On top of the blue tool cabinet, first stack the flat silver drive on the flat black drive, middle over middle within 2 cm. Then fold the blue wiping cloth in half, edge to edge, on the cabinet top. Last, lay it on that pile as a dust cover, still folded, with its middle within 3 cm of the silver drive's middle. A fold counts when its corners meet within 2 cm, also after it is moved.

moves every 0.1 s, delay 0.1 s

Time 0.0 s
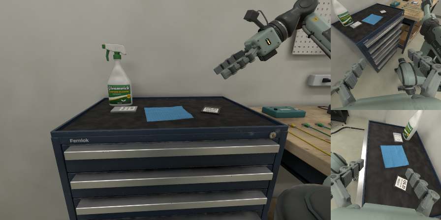C517 R542508368423562515516496599116e612532306 L425507269559554560576488436116e375538178

hold
R498501500500501500500
R494502501499503500500
R486503503499506499500
R478506504498510498500
R471507505498514498500
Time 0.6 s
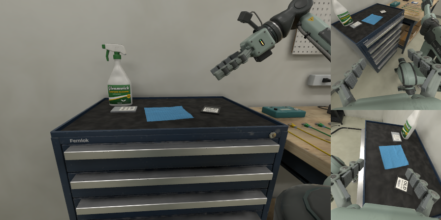C517 R536509370426564521525497597116e612530305 L425507269559554560576488436116e375538178

R467508506497516498500
R465509506497516499500
R464510506497517499500
R464509506497517498500e489490517
R464509506497517498500e483491525
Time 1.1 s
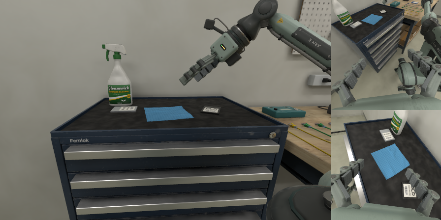C517 R516514373439569539554501584116e609524310 L425507269559554560576488436116e375538178

R466508506498515499500e480495528
R471507505498513499500
R474506504498512499500e472509536
R479506504498510500500
R484505504498508500500
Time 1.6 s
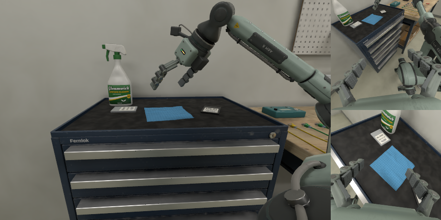C518 R500519376453573550575503566116e596525327 L425508269559554560576488436116e375538177

R485502503499507499500
R484502502499507499500
R483504502499507500500
R479506504498510500500
R474507505497514499500
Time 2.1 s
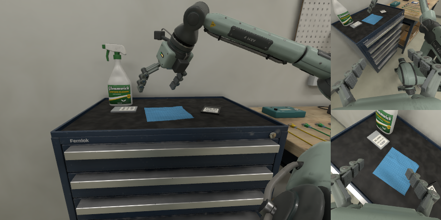C517 R491521378463575554584503554116e591503322 L425507269559554560576488436116e375538178

R474506504497516498500
R479506504497517498500
R482505504497517498500
R483505505497516499500
R484505505497516499500e462482504
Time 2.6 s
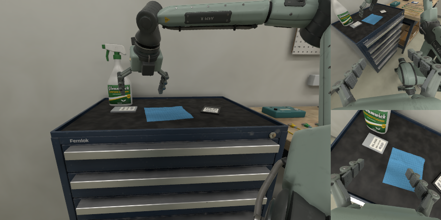C517 R479525380485580558597501523116e570478320 L425507269559554560576488436116e375538178

R483506506497515498500e462492511
R475510512498510499500e462503520
R468513518499505500500e464513528
R468517526500502500500e466517527
R472519533e470518522
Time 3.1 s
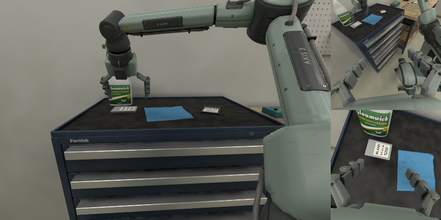C517 R465531389497582557600500506116e548481331 L425507269559554560576488436116e375538178

R481517534e479519519
R490514532e487516514
R496510525
R498505515
R500501507
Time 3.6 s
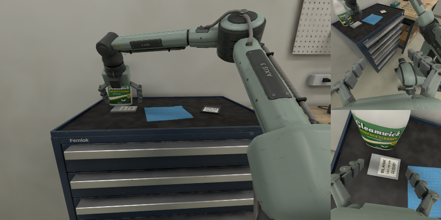C517 R459538403497582557600500506116e540487337 L425507269559554560576488436116e375538178

hold
hold
hold
R500501500
R500503501
R500505502
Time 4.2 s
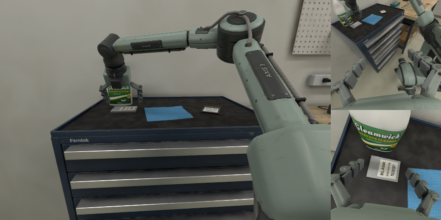C517 R459538404496582557600500506116e540488338 L425507269559554560576488436116e375538178

R500505503
R500505503
R500505503
R500505503
R500505502
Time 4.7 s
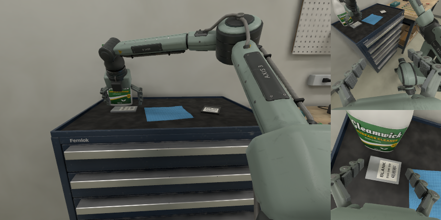C517 R459541405496582557600500506116e540489338 L425507269559554560576488436116e375538178

R500505502
R500505502
R501505501
R501505500
R500505500
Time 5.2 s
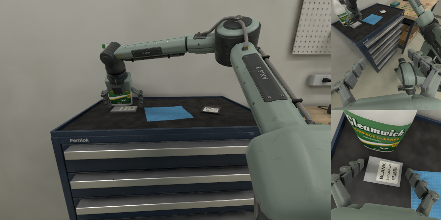C517 R459544406496582557600500506116e540489339 L425507269559554560576488436116e375538178

R499505500
R500505500
R500505500
R500500500
hold
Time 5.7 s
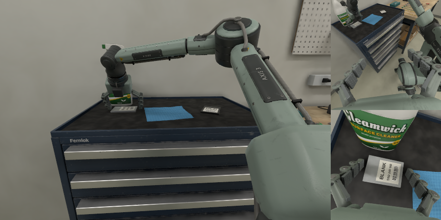C517 R459545406496582558600500506116e539490339 L425507269559554560576488436116e375538178

hold
hold
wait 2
R500497498500501500460
R500494496500501500460
R500495497500500500460
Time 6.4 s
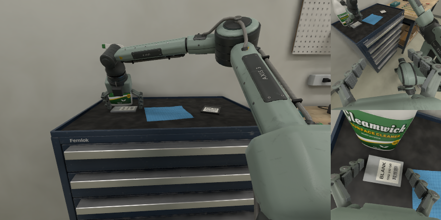C517 R459544405497582557600500506116e540489339 L425507269559554560576488436116e375538178

hold
R500500501500500500460
R500500500500500500460
R500500500500500500490
R500500500500500500490
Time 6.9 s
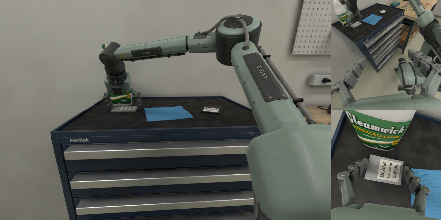C517 R459543405497582557600500506099e540489338 L425507269559554560576488436116e375538178

R500500500500500500490
R500500500
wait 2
R500497500
R501493500
R505487499
R512483498500501500500
R524485497500504500500
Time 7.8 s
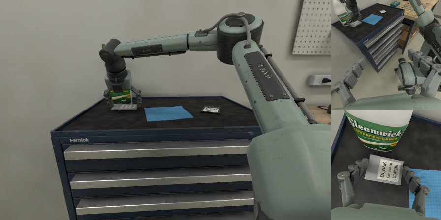C517 R460539405497582557600500506098e542487337 L425507269559554560576488436116e375538178

R535489496500507500500
R542493495500509500500e532503496
R547495494500509499500e535507496
R549496494499509499500e536509495
R550496494499509499500
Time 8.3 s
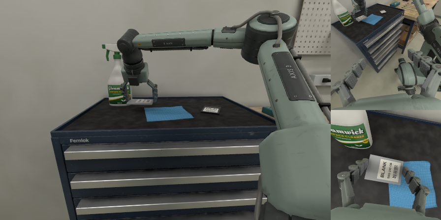C517 R482534402504582558600501492098e560490335 L425507269559553560576488436116e375538178

R549496494500509499500
R546496494500509499500
R535497496500507499500
R523498498499505499500
R511499499
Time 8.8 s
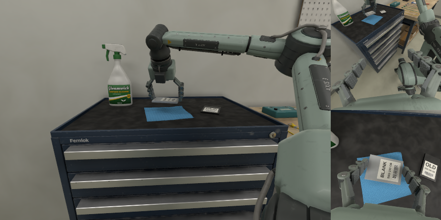C517 R505532399512582556598501478098e575497332 L425507269559553560576488436116e375538178

hold
hold
R500500500
R502500500
R508500500500501500500
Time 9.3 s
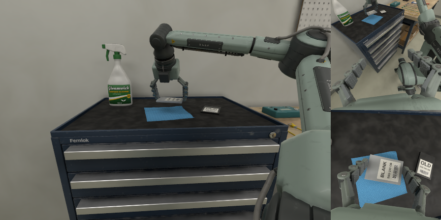C517 R507532399514582556597500477098e576497331 L425507269559554560576488436116e375538178

R517500501500502500500
R530501503500503500500e520523500
R541502503500505500500
R547503503500506500500
R547501504501506499500e523532495
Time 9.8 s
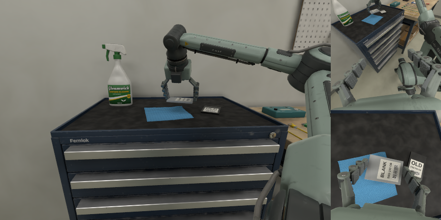C517 R522533400516582555596501471098e587511331 L425507269559554560576488436116e375538178

R543502503500506499500e519522492
R540502502500507499500e516518492
R536504502500506499500e515510489
R530508502e517495481
R524510501500502499500e516486478
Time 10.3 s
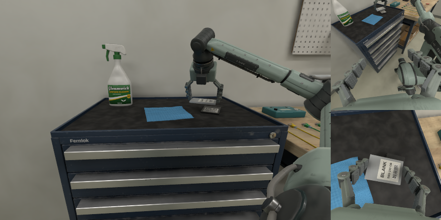C517 R544535402521582554593501462098e597519325 L425507269559554560576488436116e375538178

R516511500
R508511500
R503510500
R501507500
R500504500
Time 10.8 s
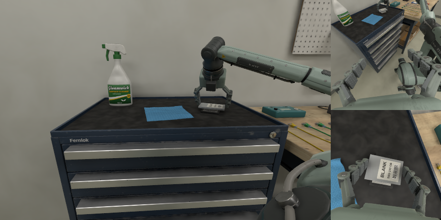C517 R550541402522582553592500461098e601516319 L425507269559554560576488436116e375538178

hold
hold
R500500500
hold
hold
R500500500500500500517
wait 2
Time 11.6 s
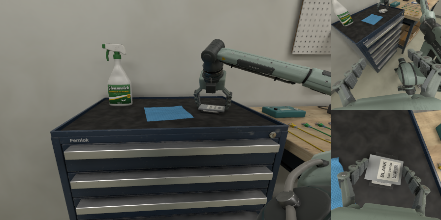C517 R550542402522582553592500461098e601516319 L425507269559554560576488436116e375538178

hold
hold
hold
R499495498
R498487495e498496501
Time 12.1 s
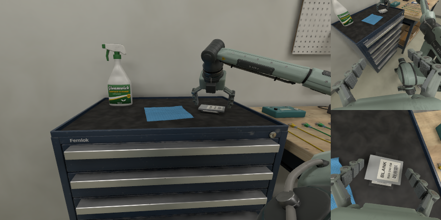C517 R550541401522582553592500461116e601516319 L425507269559554560576488436116e375538178

R497481493e497487498
R497479493e496480495
R497484494e496482495
R498492498e498490497
R500498500
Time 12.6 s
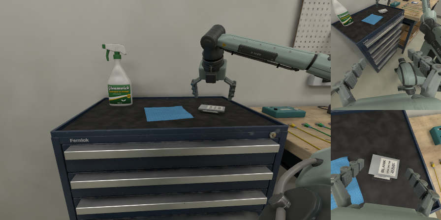C517 R548532399522582553592500461116e599509317 L425507269559554560576488436116e375538178

hold
hold
R497500500500495500488
R494500500500489500500
R489499499500480500500
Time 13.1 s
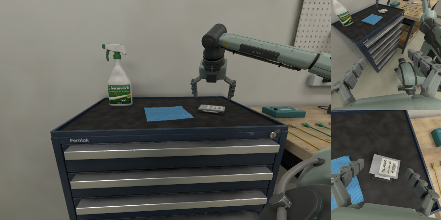C517 R547532399515582556596500473116e600510316 L425507269559554560576488436116e375538178

R484498498500472500500
R482498498499469500500
R482499498499469500500
R482499498500468500500
R483498498500468500500
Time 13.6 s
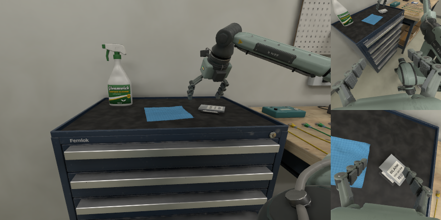C517 R538531397485582555596500527104e605517313 L425507269559554560576488436116e375538178

R483499498500468500500
R481499497500468500500
R473498496500468499500
R464498495500468499500e480522532
R459502494500469500500e474526536
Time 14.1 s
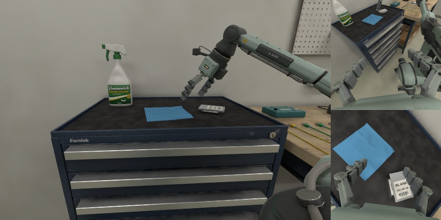C517 R524530395456582536562500578104e601526322 L425507269559554560576488436116e375538178

R458505494500470500500
R458507494500470500500
R458509495500469500500
R457511494500469500500
R502506504499501499500 L499502504
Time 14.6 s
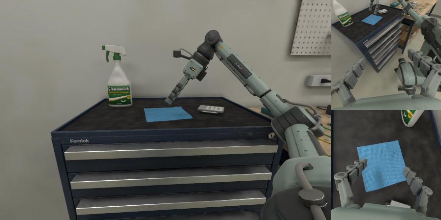C517 R507532393445582514524500597104e584539339 L425507269559553560576489436116e375538178

hold
R502503503500500499500
L499501503
hold
R500502501
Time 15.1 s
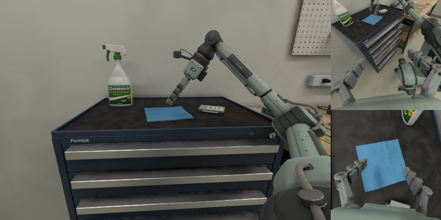C517 R508532394446583515524499597104e585539339 L425507269559553560576488436116e375538178

R500500497
R501499494
R501497493
R500498495
R500500499
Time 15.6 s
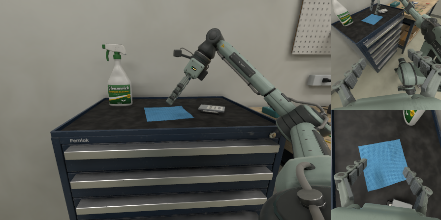C517 R508532391446583515525499597104e587537337 L425507269559554560576488436116e375538178

hold
hold
hold
R500501500
R502502500500499500500
R503504499499498500500
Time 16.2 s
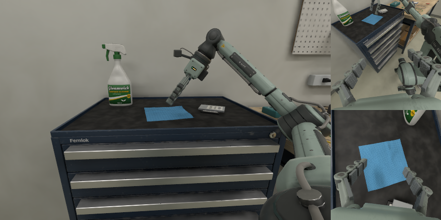C517 R509532391445583514524499597104e587537336 L425507269559554560576488436116e375538178

R505506499498498500500
R506507500498497500500
R507507499498496500500
R508507498498496500500e509488490
R508507498498495500500e510482489
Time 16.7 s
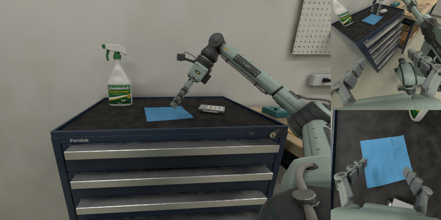C517 R512536390445583507518503598104e592533332 L425507269559554560576488436116e375538178

R506505499498495500500e509480489
R504503499499495500500e506478491
R502500499499494500500e504475491
R499499499500494501500e501472492
R495498500500494501500e498469492
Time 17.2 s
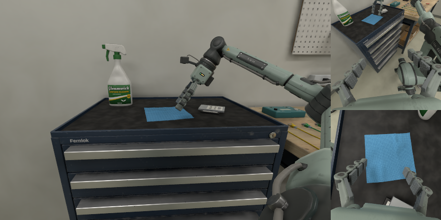C517 R514537389444583499507505600104e595520327 L425508269559554560576488436116e375538178

R491496500501494501500e493469496
R487496501501494500500e489469497
R483497501501493500500e486472499
R480497502502494501500e484474501
R478498502502494501500e483477501
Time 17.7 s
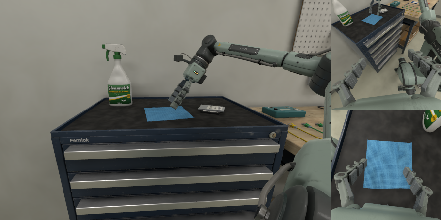C517 R505536390444583494494503600104e588503326 L425507269559554560576488436116e375538178

R477499501502494501500e481480503
R477501501502495501500e482483503
R478502501501495501500e483486503
R481502500501496501500e485489504
R484502500501497501500e488492502
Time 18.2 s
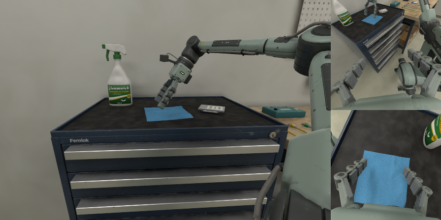C517 R493536390444582490484501599104e577493328 L425508269559554560576488436116e375538178

R488502500501498501500e491495502
R493501500500499501500e496498501
hold
hold
hold
R500504500
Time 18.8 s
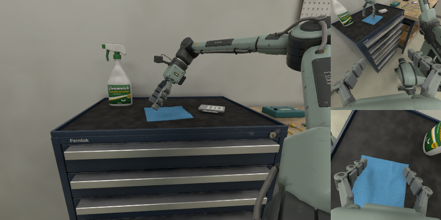C517 R490537390444582489481500598104e575492329 L425507269559554560576488436116e375538178

R500508500
R500512501
R499513501501500500500
R499512500
R500509499
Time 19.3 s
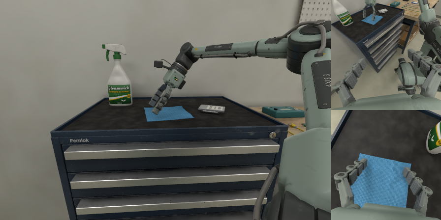C517 R489542391444582490481500598104e576494329 L425507269559554560576488436116e375538178

R500506500
R500503501
hold
hold
R500503500500499500500
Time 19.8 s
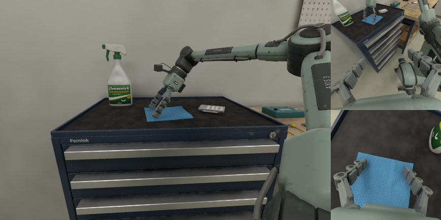C517 R489544391443582489481500598104e576495330 L425507269559554560576488436116e375538178

R498503498500497500500
R496503496500495500500
R493503492500491499500
R490503489500487499500
R487503487500485500500
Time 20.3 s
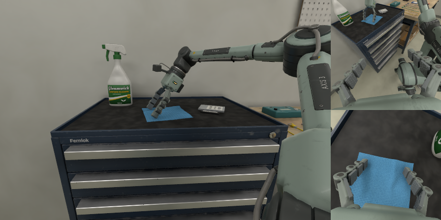C517 R486544387446582482468500595104e573495332 L425507269559554560576488436116e375538178

R488503487500485500500
R488504487500485500500
R488504487499485500500
R488504487499485499500
R489504487499485499500 L500500501
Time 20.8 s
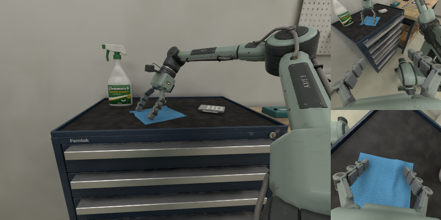C517 R480544380453582468443500582104e564494336 L425507269559554560576488436116e375538178

R491504490499489500500
R494503494499493500500
R497498497500496500500
R499492498
R500483499
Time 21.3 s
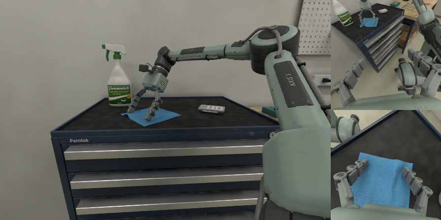C517 R477543377458582462433500574103e560493337 L425507269559554560576488436116e375538178

R500478500
R499486500
R500496500
hold
R500500500
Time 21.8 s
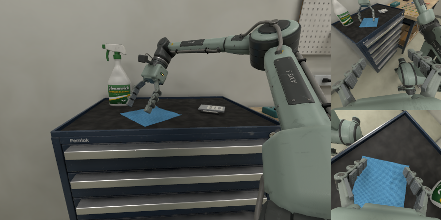C517 R477536377458582462433500574104e559491336 L425507269559554560576488436116e375538178

R501499500500500500460 L501500501500500500460
R507497501500501500460 L505501507499500501460
R516495503500503500460 L511503515499500502460
R528492505501504501500 L519505527499500503500
R539489507501505501460 L525506537498499504500
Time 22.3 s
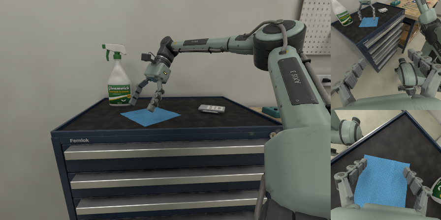C517 R482535378456582464435499576097e565493335 L428508274558555560576489436115e375536185

R545491508501506501460 L529507542497499505460
R546495508501506501460e531511489 L529507542498500505460
R546499507501506500462 L529507542498500505460
R543502507501506500500 L529507542498499505460
R533504506500504500500 L529507543498499505460
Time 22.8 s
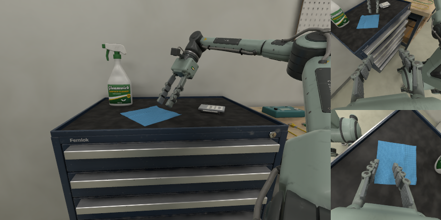C517 R507531382450582471445495583028e583501329 L444512297553564556577493436075e379526210

R521504504500502499500 L528508543498499505460
R510502502500501499500 L528508543498499505463
L529507542498499505500
L529507542497499507500
R500500499 L528508542497499508500
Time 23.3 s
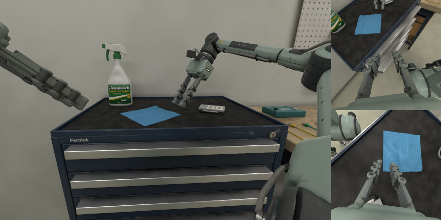C517 R515532384449582473448495585026e586503328 L461516321545572553578497437035e392516233

L528510542497499507500
R500500500 L528512542498499506500
L528515541499499504500
L527517541500500503500
L526520539500500503500
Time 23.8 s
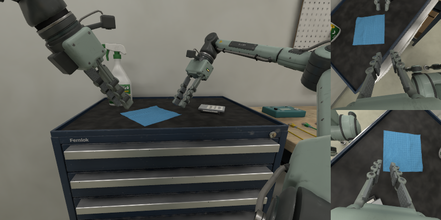C517 R515532384449582473448495585026e586503328 L477523344536580549578503438026e413510253

L524522536499499503500
L518518527500499502500
L511512517
L504507508500499501500
hold
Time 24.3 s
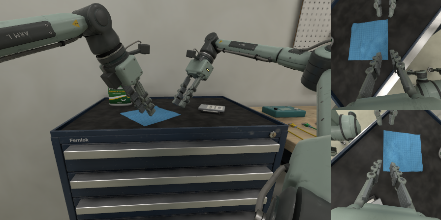C517 R515532384449582473448495585026e586503328 L487532358533582547578505438026e426512261

hold
hold
hold
hold
R500504500 L500504501
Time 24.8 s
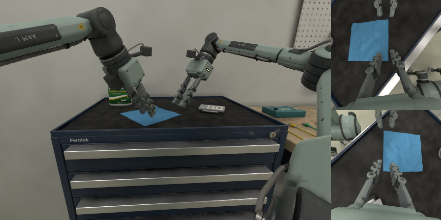C517 R515532384449582473448495585026e586503328 L487533359532582548578505438026e426512261

R500509500 L500508501500501499500
R501513500501499500500 L501513501
R501515500 L500515501501501500500
R501514500 L500514501
R500511500 L500510500
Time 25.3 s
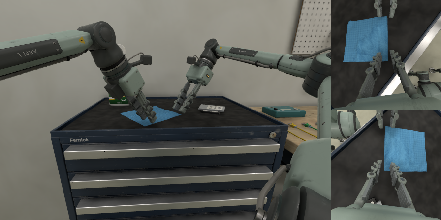C517 R515539383449582473447495585026e588508328 L487539359533581548578505437026e424516262

R500506500 L500506500
R500503499 L500504500
R500502500
hold
hold
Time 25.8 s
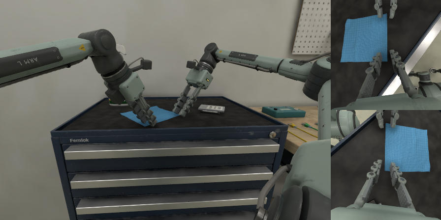C517 R515541384449582474447494585026e589509328 L487540359533581548578505437026e423516262

R498504503499500500474 L497505502499500501474
R497506505 L494507504498500501500
R496506507 L493508505
R495506508 L492508506
R496506506501500500500
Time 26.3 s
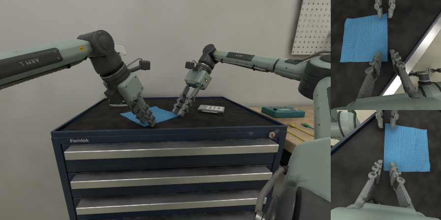C517 R514541385449581472447496584009e586508330 L486541360535581546577503437023e424517263

L494507505
hold
hold
L499506501
hold
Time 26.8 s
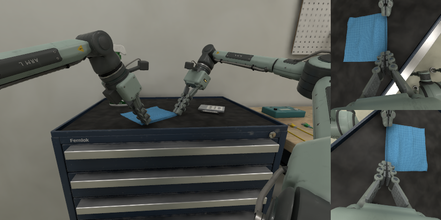C517 R514541386449581473447495584001e586508330 L485541361533582547577505437001e424517262

hold
R501503501 L500505500
R503501499 L502503498500499500500
R506498494499500499500 L507500493501499499500
R510493489499500498500 L511496489501499497500
R512488487 L512491487502498496500
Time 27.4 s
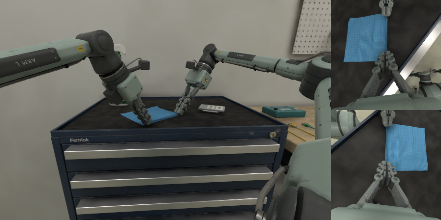C517 R516540383449582472447496584001e589508328 L487541358534580549578505438001e421517260

R511484488499501499500 L510486487504498495500
R502481498498501499500 L501482498504498495500
R491481510 L490481510503498496500
R483485518499500498500 L483485517503499496500
R481489520499500499500 L482489520503499496500
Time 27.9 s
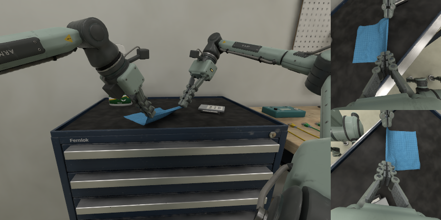C517 R516531383451582471448499585001e583501329 L487532358538574555581502441001e418516258

R480494521499500500500 L481495521503499497500
R482499520 L481499520502499497500
R486501515500501500500 L485501516502498498500
R492501509 L491501510502499499500
R497500504 L497500504
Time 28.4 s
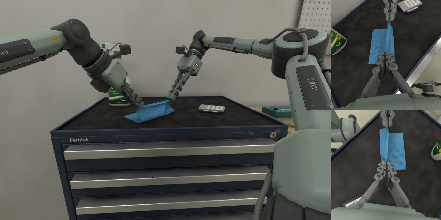C517 R507529393452582470448501585001e569496335 L478530368541570559582500443001e420518260

R499500501 L499500501
L500500500500499500500
hold
hold
R498501503 L498500502
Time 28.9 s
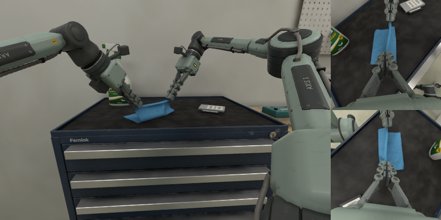C517 R507529393451582470448500585001e569496335 L477530369541569560582500443001e420518260

R494501506 L497501503
R489502510 L495502505
R486503513 L492502507
R485506514 L488504510
R486508513 L487507512
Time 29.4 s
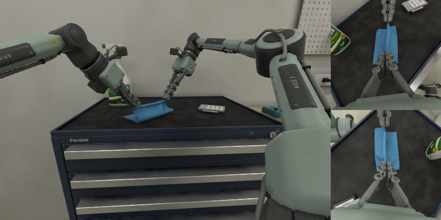C517 R501530398452582470448501585001e559496339 L474531371541569559582500443001e421519261

R487511513 L487511512
R489514512500500500500 L489514511
R491515509 L491516509
R494515506 L494515506
R497511504 L496510503
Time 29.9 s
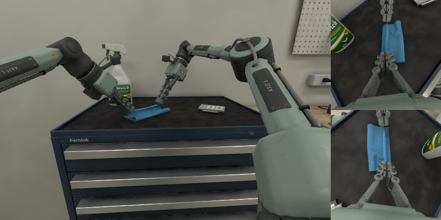C517 R495537404452582470448501585001e551499343 L468538377541569559582500443001e423523263

R498506502 L498506502
R499502501 L499503501
hold
hold
hold
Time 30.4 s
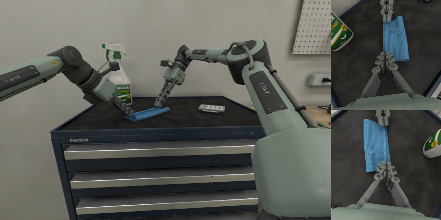C517 R494540405452582470448500585001e550500343 L467540378541569560582500443001e423524263

R500500500500500500515 L500500500500500500515
hold
hold
hold
hold
hold
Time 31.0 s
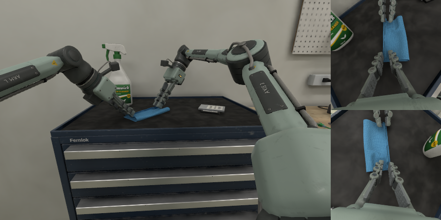C517 R494540405452582470448500585016e551500343 L467540378541569560582500443016e423524263

hold
R498497502 L498496502
R495494504 L495492505
R493496506 L494495506
R493501507 L494500506
R494505506 L494504506
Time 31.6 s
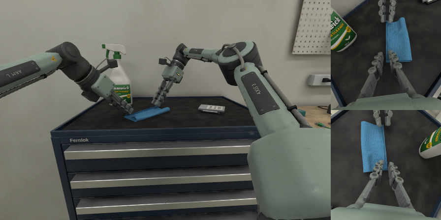C517 R492538408452582470448501585016e544501345 L465539380541569559582500443016e426523265

R496506504 L496506505
R498506502 L498506502
R499504501 L499504501
R500499500 L499499500
R501494500 L499494500
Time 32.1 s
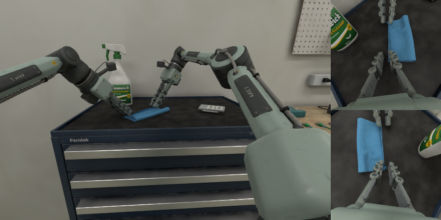C517 R491540409452582470448500585016e542503346 L464540382541569559582500443016e427524265

R501488499 L501489499
R502483497 L503485497
R505484496500504500500 L501480487
R506489495500510500500 L497477475
R505494495499514500500 L494478467
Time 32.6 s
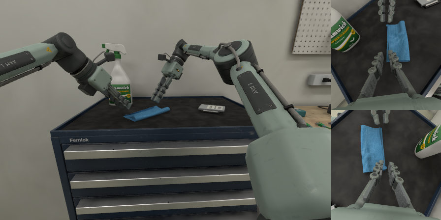C517 R493533407450582474454501589016e548498343 L464531376540569560583500444016e422519262

R503497497499516500500 L494481463
R502499499499517500500 L494483462
R502499499499517500500 L494483463
R502499498499517500500 L495486470
R503499498499517500500 L497491480
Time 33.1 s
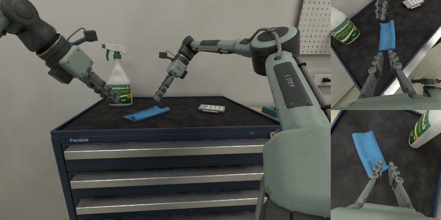C517 R494532406444582489485503599016e564494336 L460521357540569560583501444016e406517249

R504499498499516500500 L499496490
R504499497499516500500
R504499497499517500500e517490484 L500500500
R504499497499517500500
R504499497499517500500
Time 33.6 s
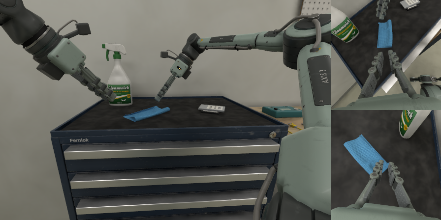C517 R496532404443582507518505598016e574490327 L460521354541569560582500443016e404516248

R504500498499516500500
R504499498499516499500
R504499497499517499500
R504499497499517499500
R504499497499516500500
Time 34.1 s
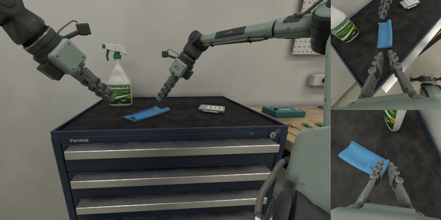C517 R498532403449582524551506586016e577482318 L460521354541569560582500443016e404516248

R504499497499516500500
R504499497499516500500e500488485
R503499497500513500500e502494491
R503500499500509500500
hold
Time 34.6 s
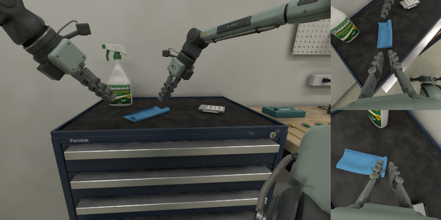C517 R500531402456582535570507571016e577476311 L460521354541569560582500443016e404516248

Re500501501
hold
R500500499
hold
R500500500500500500526
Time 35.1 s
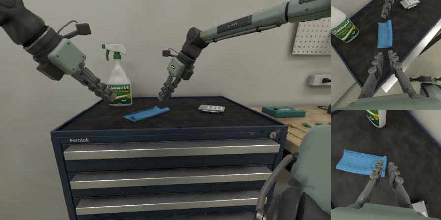C517 R500531401456582535570507571016e577476311 L460521354541569560582500443016e404516248

R499504500e501503503
R498509500e503506506
R497514500499499499500e505510508
R497517499e505510508
R497516500e503506505
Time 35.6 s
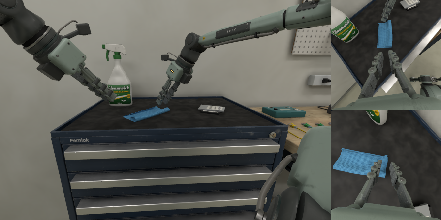C517 R499537401456583534569507572038e579480314 L460521354541569560582500443016e404516248

R498512500e501503502
R500509499e501502501
R500505500e501501500
R500502500
hold
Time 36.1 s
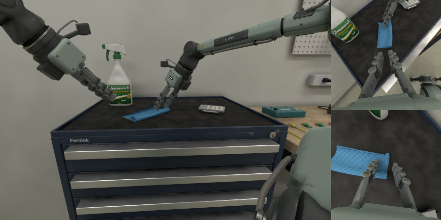C517 R499541401456583535569507572042e579481315 L460520354541569560582500443016e404516248

hold
R498504497500499501460
R495506494500499501460
R492507492499499500460
R491507491
hold
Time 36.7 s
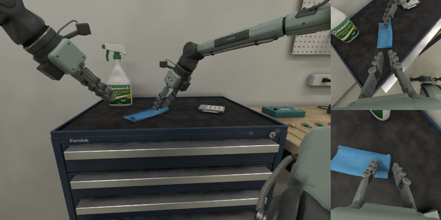C517 R497541399456582536569505572041e579479314 L460520354541569560582500443016e404516248

R497506497497500501463
hold
R498505499
R500504499499499500500
hold
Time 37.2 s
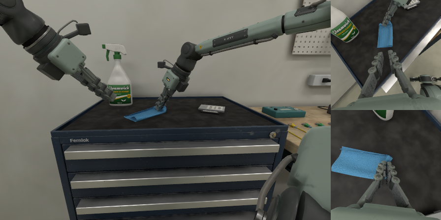C517 R496541398455582535569507572002e579480314 L460520354541569560582500443016e404516248

R500504500
hold
hold
R501502501499501499500
R504499502500503498500
R509493504501506497500e498493494
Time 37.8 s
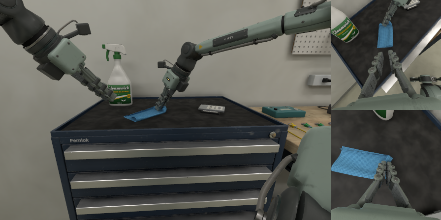C517 R496541398457583535570506571002e578479313 L460521354541569560582500443016e404516248

R515486505501508497500e502495493
R521484504501511497500e506497490
R525488502501514496500e508498489
R523492500501515497500e507497489
R521494499501516499500e505496489
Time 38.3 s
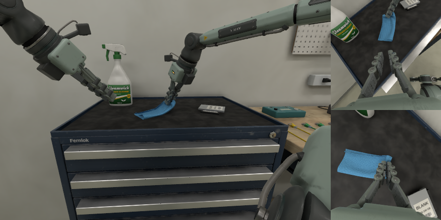C517 R508535400471584545584501554002e581478308 L460521354541569560582500443016e404516248

R524496498500517500500e508499489
R528496497500517500500e512504491
R531497497500517500500e514508492
R533497498500517500500e515510494
R534497499499514499500e516511494
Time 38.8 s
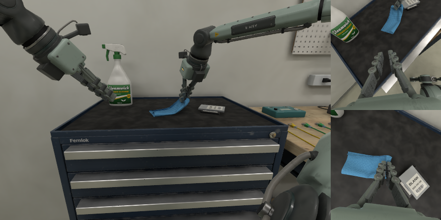C517 R524532398486584553597501524002e589480303 L460521354541569560582500443016e404516248

R536498500499510499500e518515495
R539500501500507500500e521519494
R540500503500505500500e519515490
R541500503500504499500
R540501503500504499500
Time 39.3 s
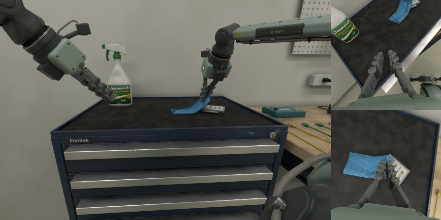C517 R545532399493584554599501511002e599489298 L460521354541569560582500443016e404516248

R539504504
R536507504
R528509503
R521509502
R513507501
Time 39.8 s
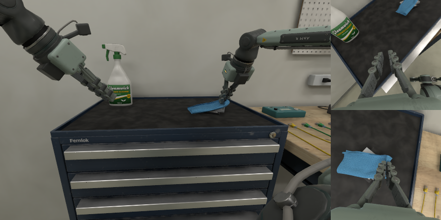C517 R563536401495584554600501509002e605494292 L460521354541569560582500443016e404516248

R507504500
hold
hold
hold
R500500500500501500514
R500499500
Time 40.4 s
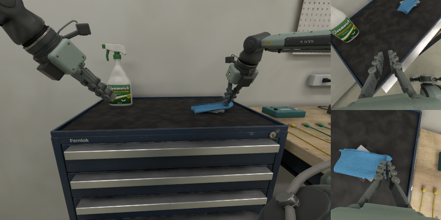C517 R565537401495584554600500508002e605494292 L460521354541569560582500443016e404516248

hold
R500499500
hold
hold
hold
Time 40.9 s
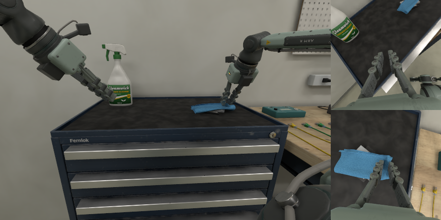C517 R565536401495584554600500508016e605494292 L460521354541569560582500443016e404516248

hold
R500492499500499500500
R500483496
R501473488
R502466480e505504491
R503466472e512515491
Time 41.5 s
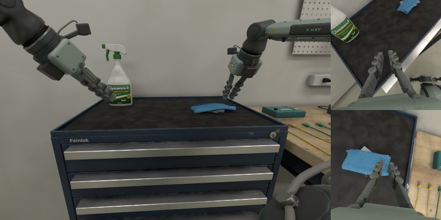C517 R565525396495584554600500509016e606493289 L460521354541569560582500443016e404516248

R503473468e514521493
R503481473e512519495
R502489482e506510497
R500495491
hold
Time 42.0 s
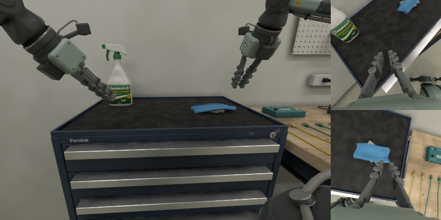C517 R566515383495584554600500509016e611500285 L460521354541569560582500443016e404516248

hold
hold
R493503503500500500484
R483506505
R469510509
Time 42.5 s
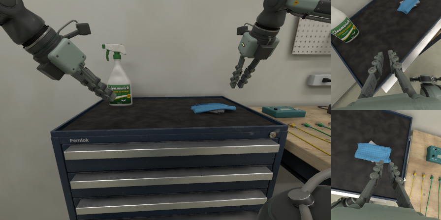C517 R563517384495584554600500509016e610499287 L460520354541569560582500443016e404516248

R459513512
R455515513501500500500
R454516513
R456518514
R461521515
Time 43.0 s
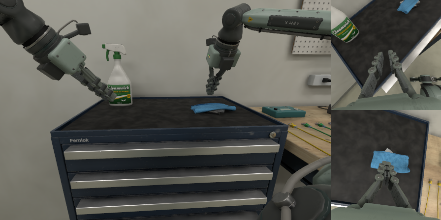C517 R539525392496584554600500508000e601494302 L460520354541569560582500443016e404516248

R473519513
R486515509501499501500
R495508505
hold
hold
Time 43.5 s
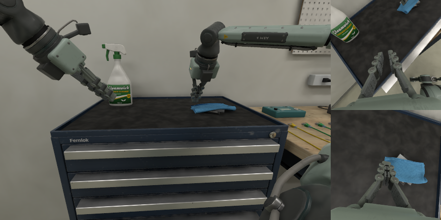C517 R531532396495583555600500509000e598494308 L460521354541569560582500443016e404516248

hold
R499505503501500500500
R499510506
R498514510
R498516512501501500500
R499514513
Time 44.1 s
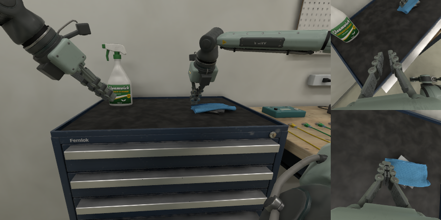C517 R530537399495583556600500509000e597496310 L460520354541569560582500443016e404516248

R499509511500500500500
R499505509
R499504507
R500503505
R500502503
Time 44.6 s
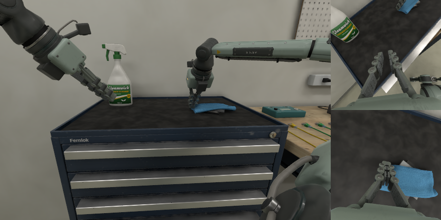C517 R530541405495583556600500508000e595497314 L460521354541569560582500443016e404516248

hold
hold
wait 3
R500499500
R500493500
R500487499
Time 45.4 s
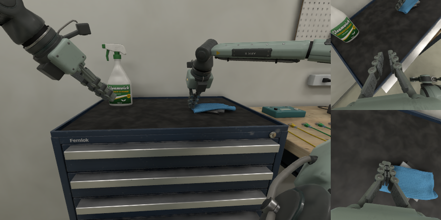C517 R530540405495583556600500508000e595497314 L460521354541569560582500443016e404516248

R500481495
R501478491
R502479485
R503484482
R502492488
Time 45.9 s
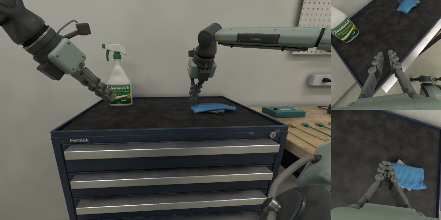C517 R530530399495583556600500508000e596494309 L460521354541569560582500443016e404516248

hold
R500501500
hold
R500499499500500500540
R501494497500500500540
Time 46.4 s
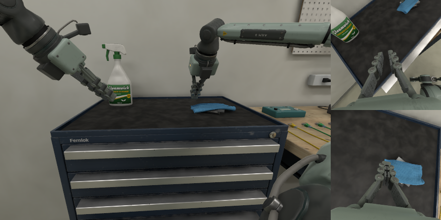C517 R530529398495583556600500508000e597494308 L460521354541569560582500443016e404516248

R503488493500500500540
R507481485500500500540
R511477478499500500540
R515478474499500500538
R518482472
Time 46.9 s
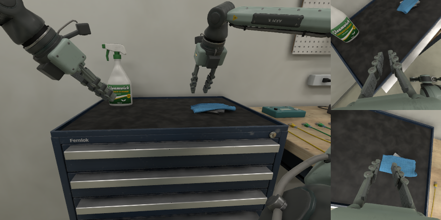C517 R535519388495583556600500508049e600492301 L460521354541569560582500443016e404516248

R519486471
R519488472
R515491478
R510495486
R505498494
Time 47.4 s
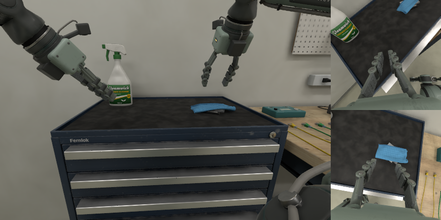C517 R544513375495583556600500508059e606494289 L460520354541569560582500443016e404516248

hold
hold
hold
R500500500
hold
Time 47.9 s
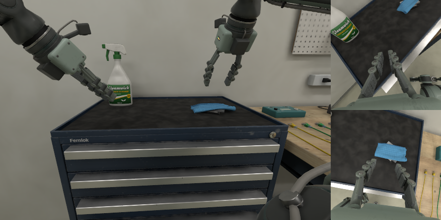C517 R544513375495583555600500508059e606494289 L460521354541569560582500443016e404516248

hold
hold
hold
hold
hold
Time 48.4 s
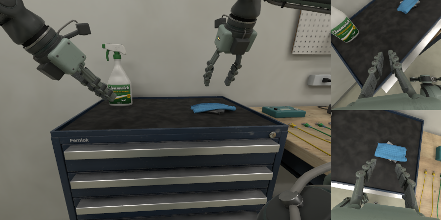C517 R544513375495583555600500508059e606494289 L460521354541569560582500443016e404516248

done
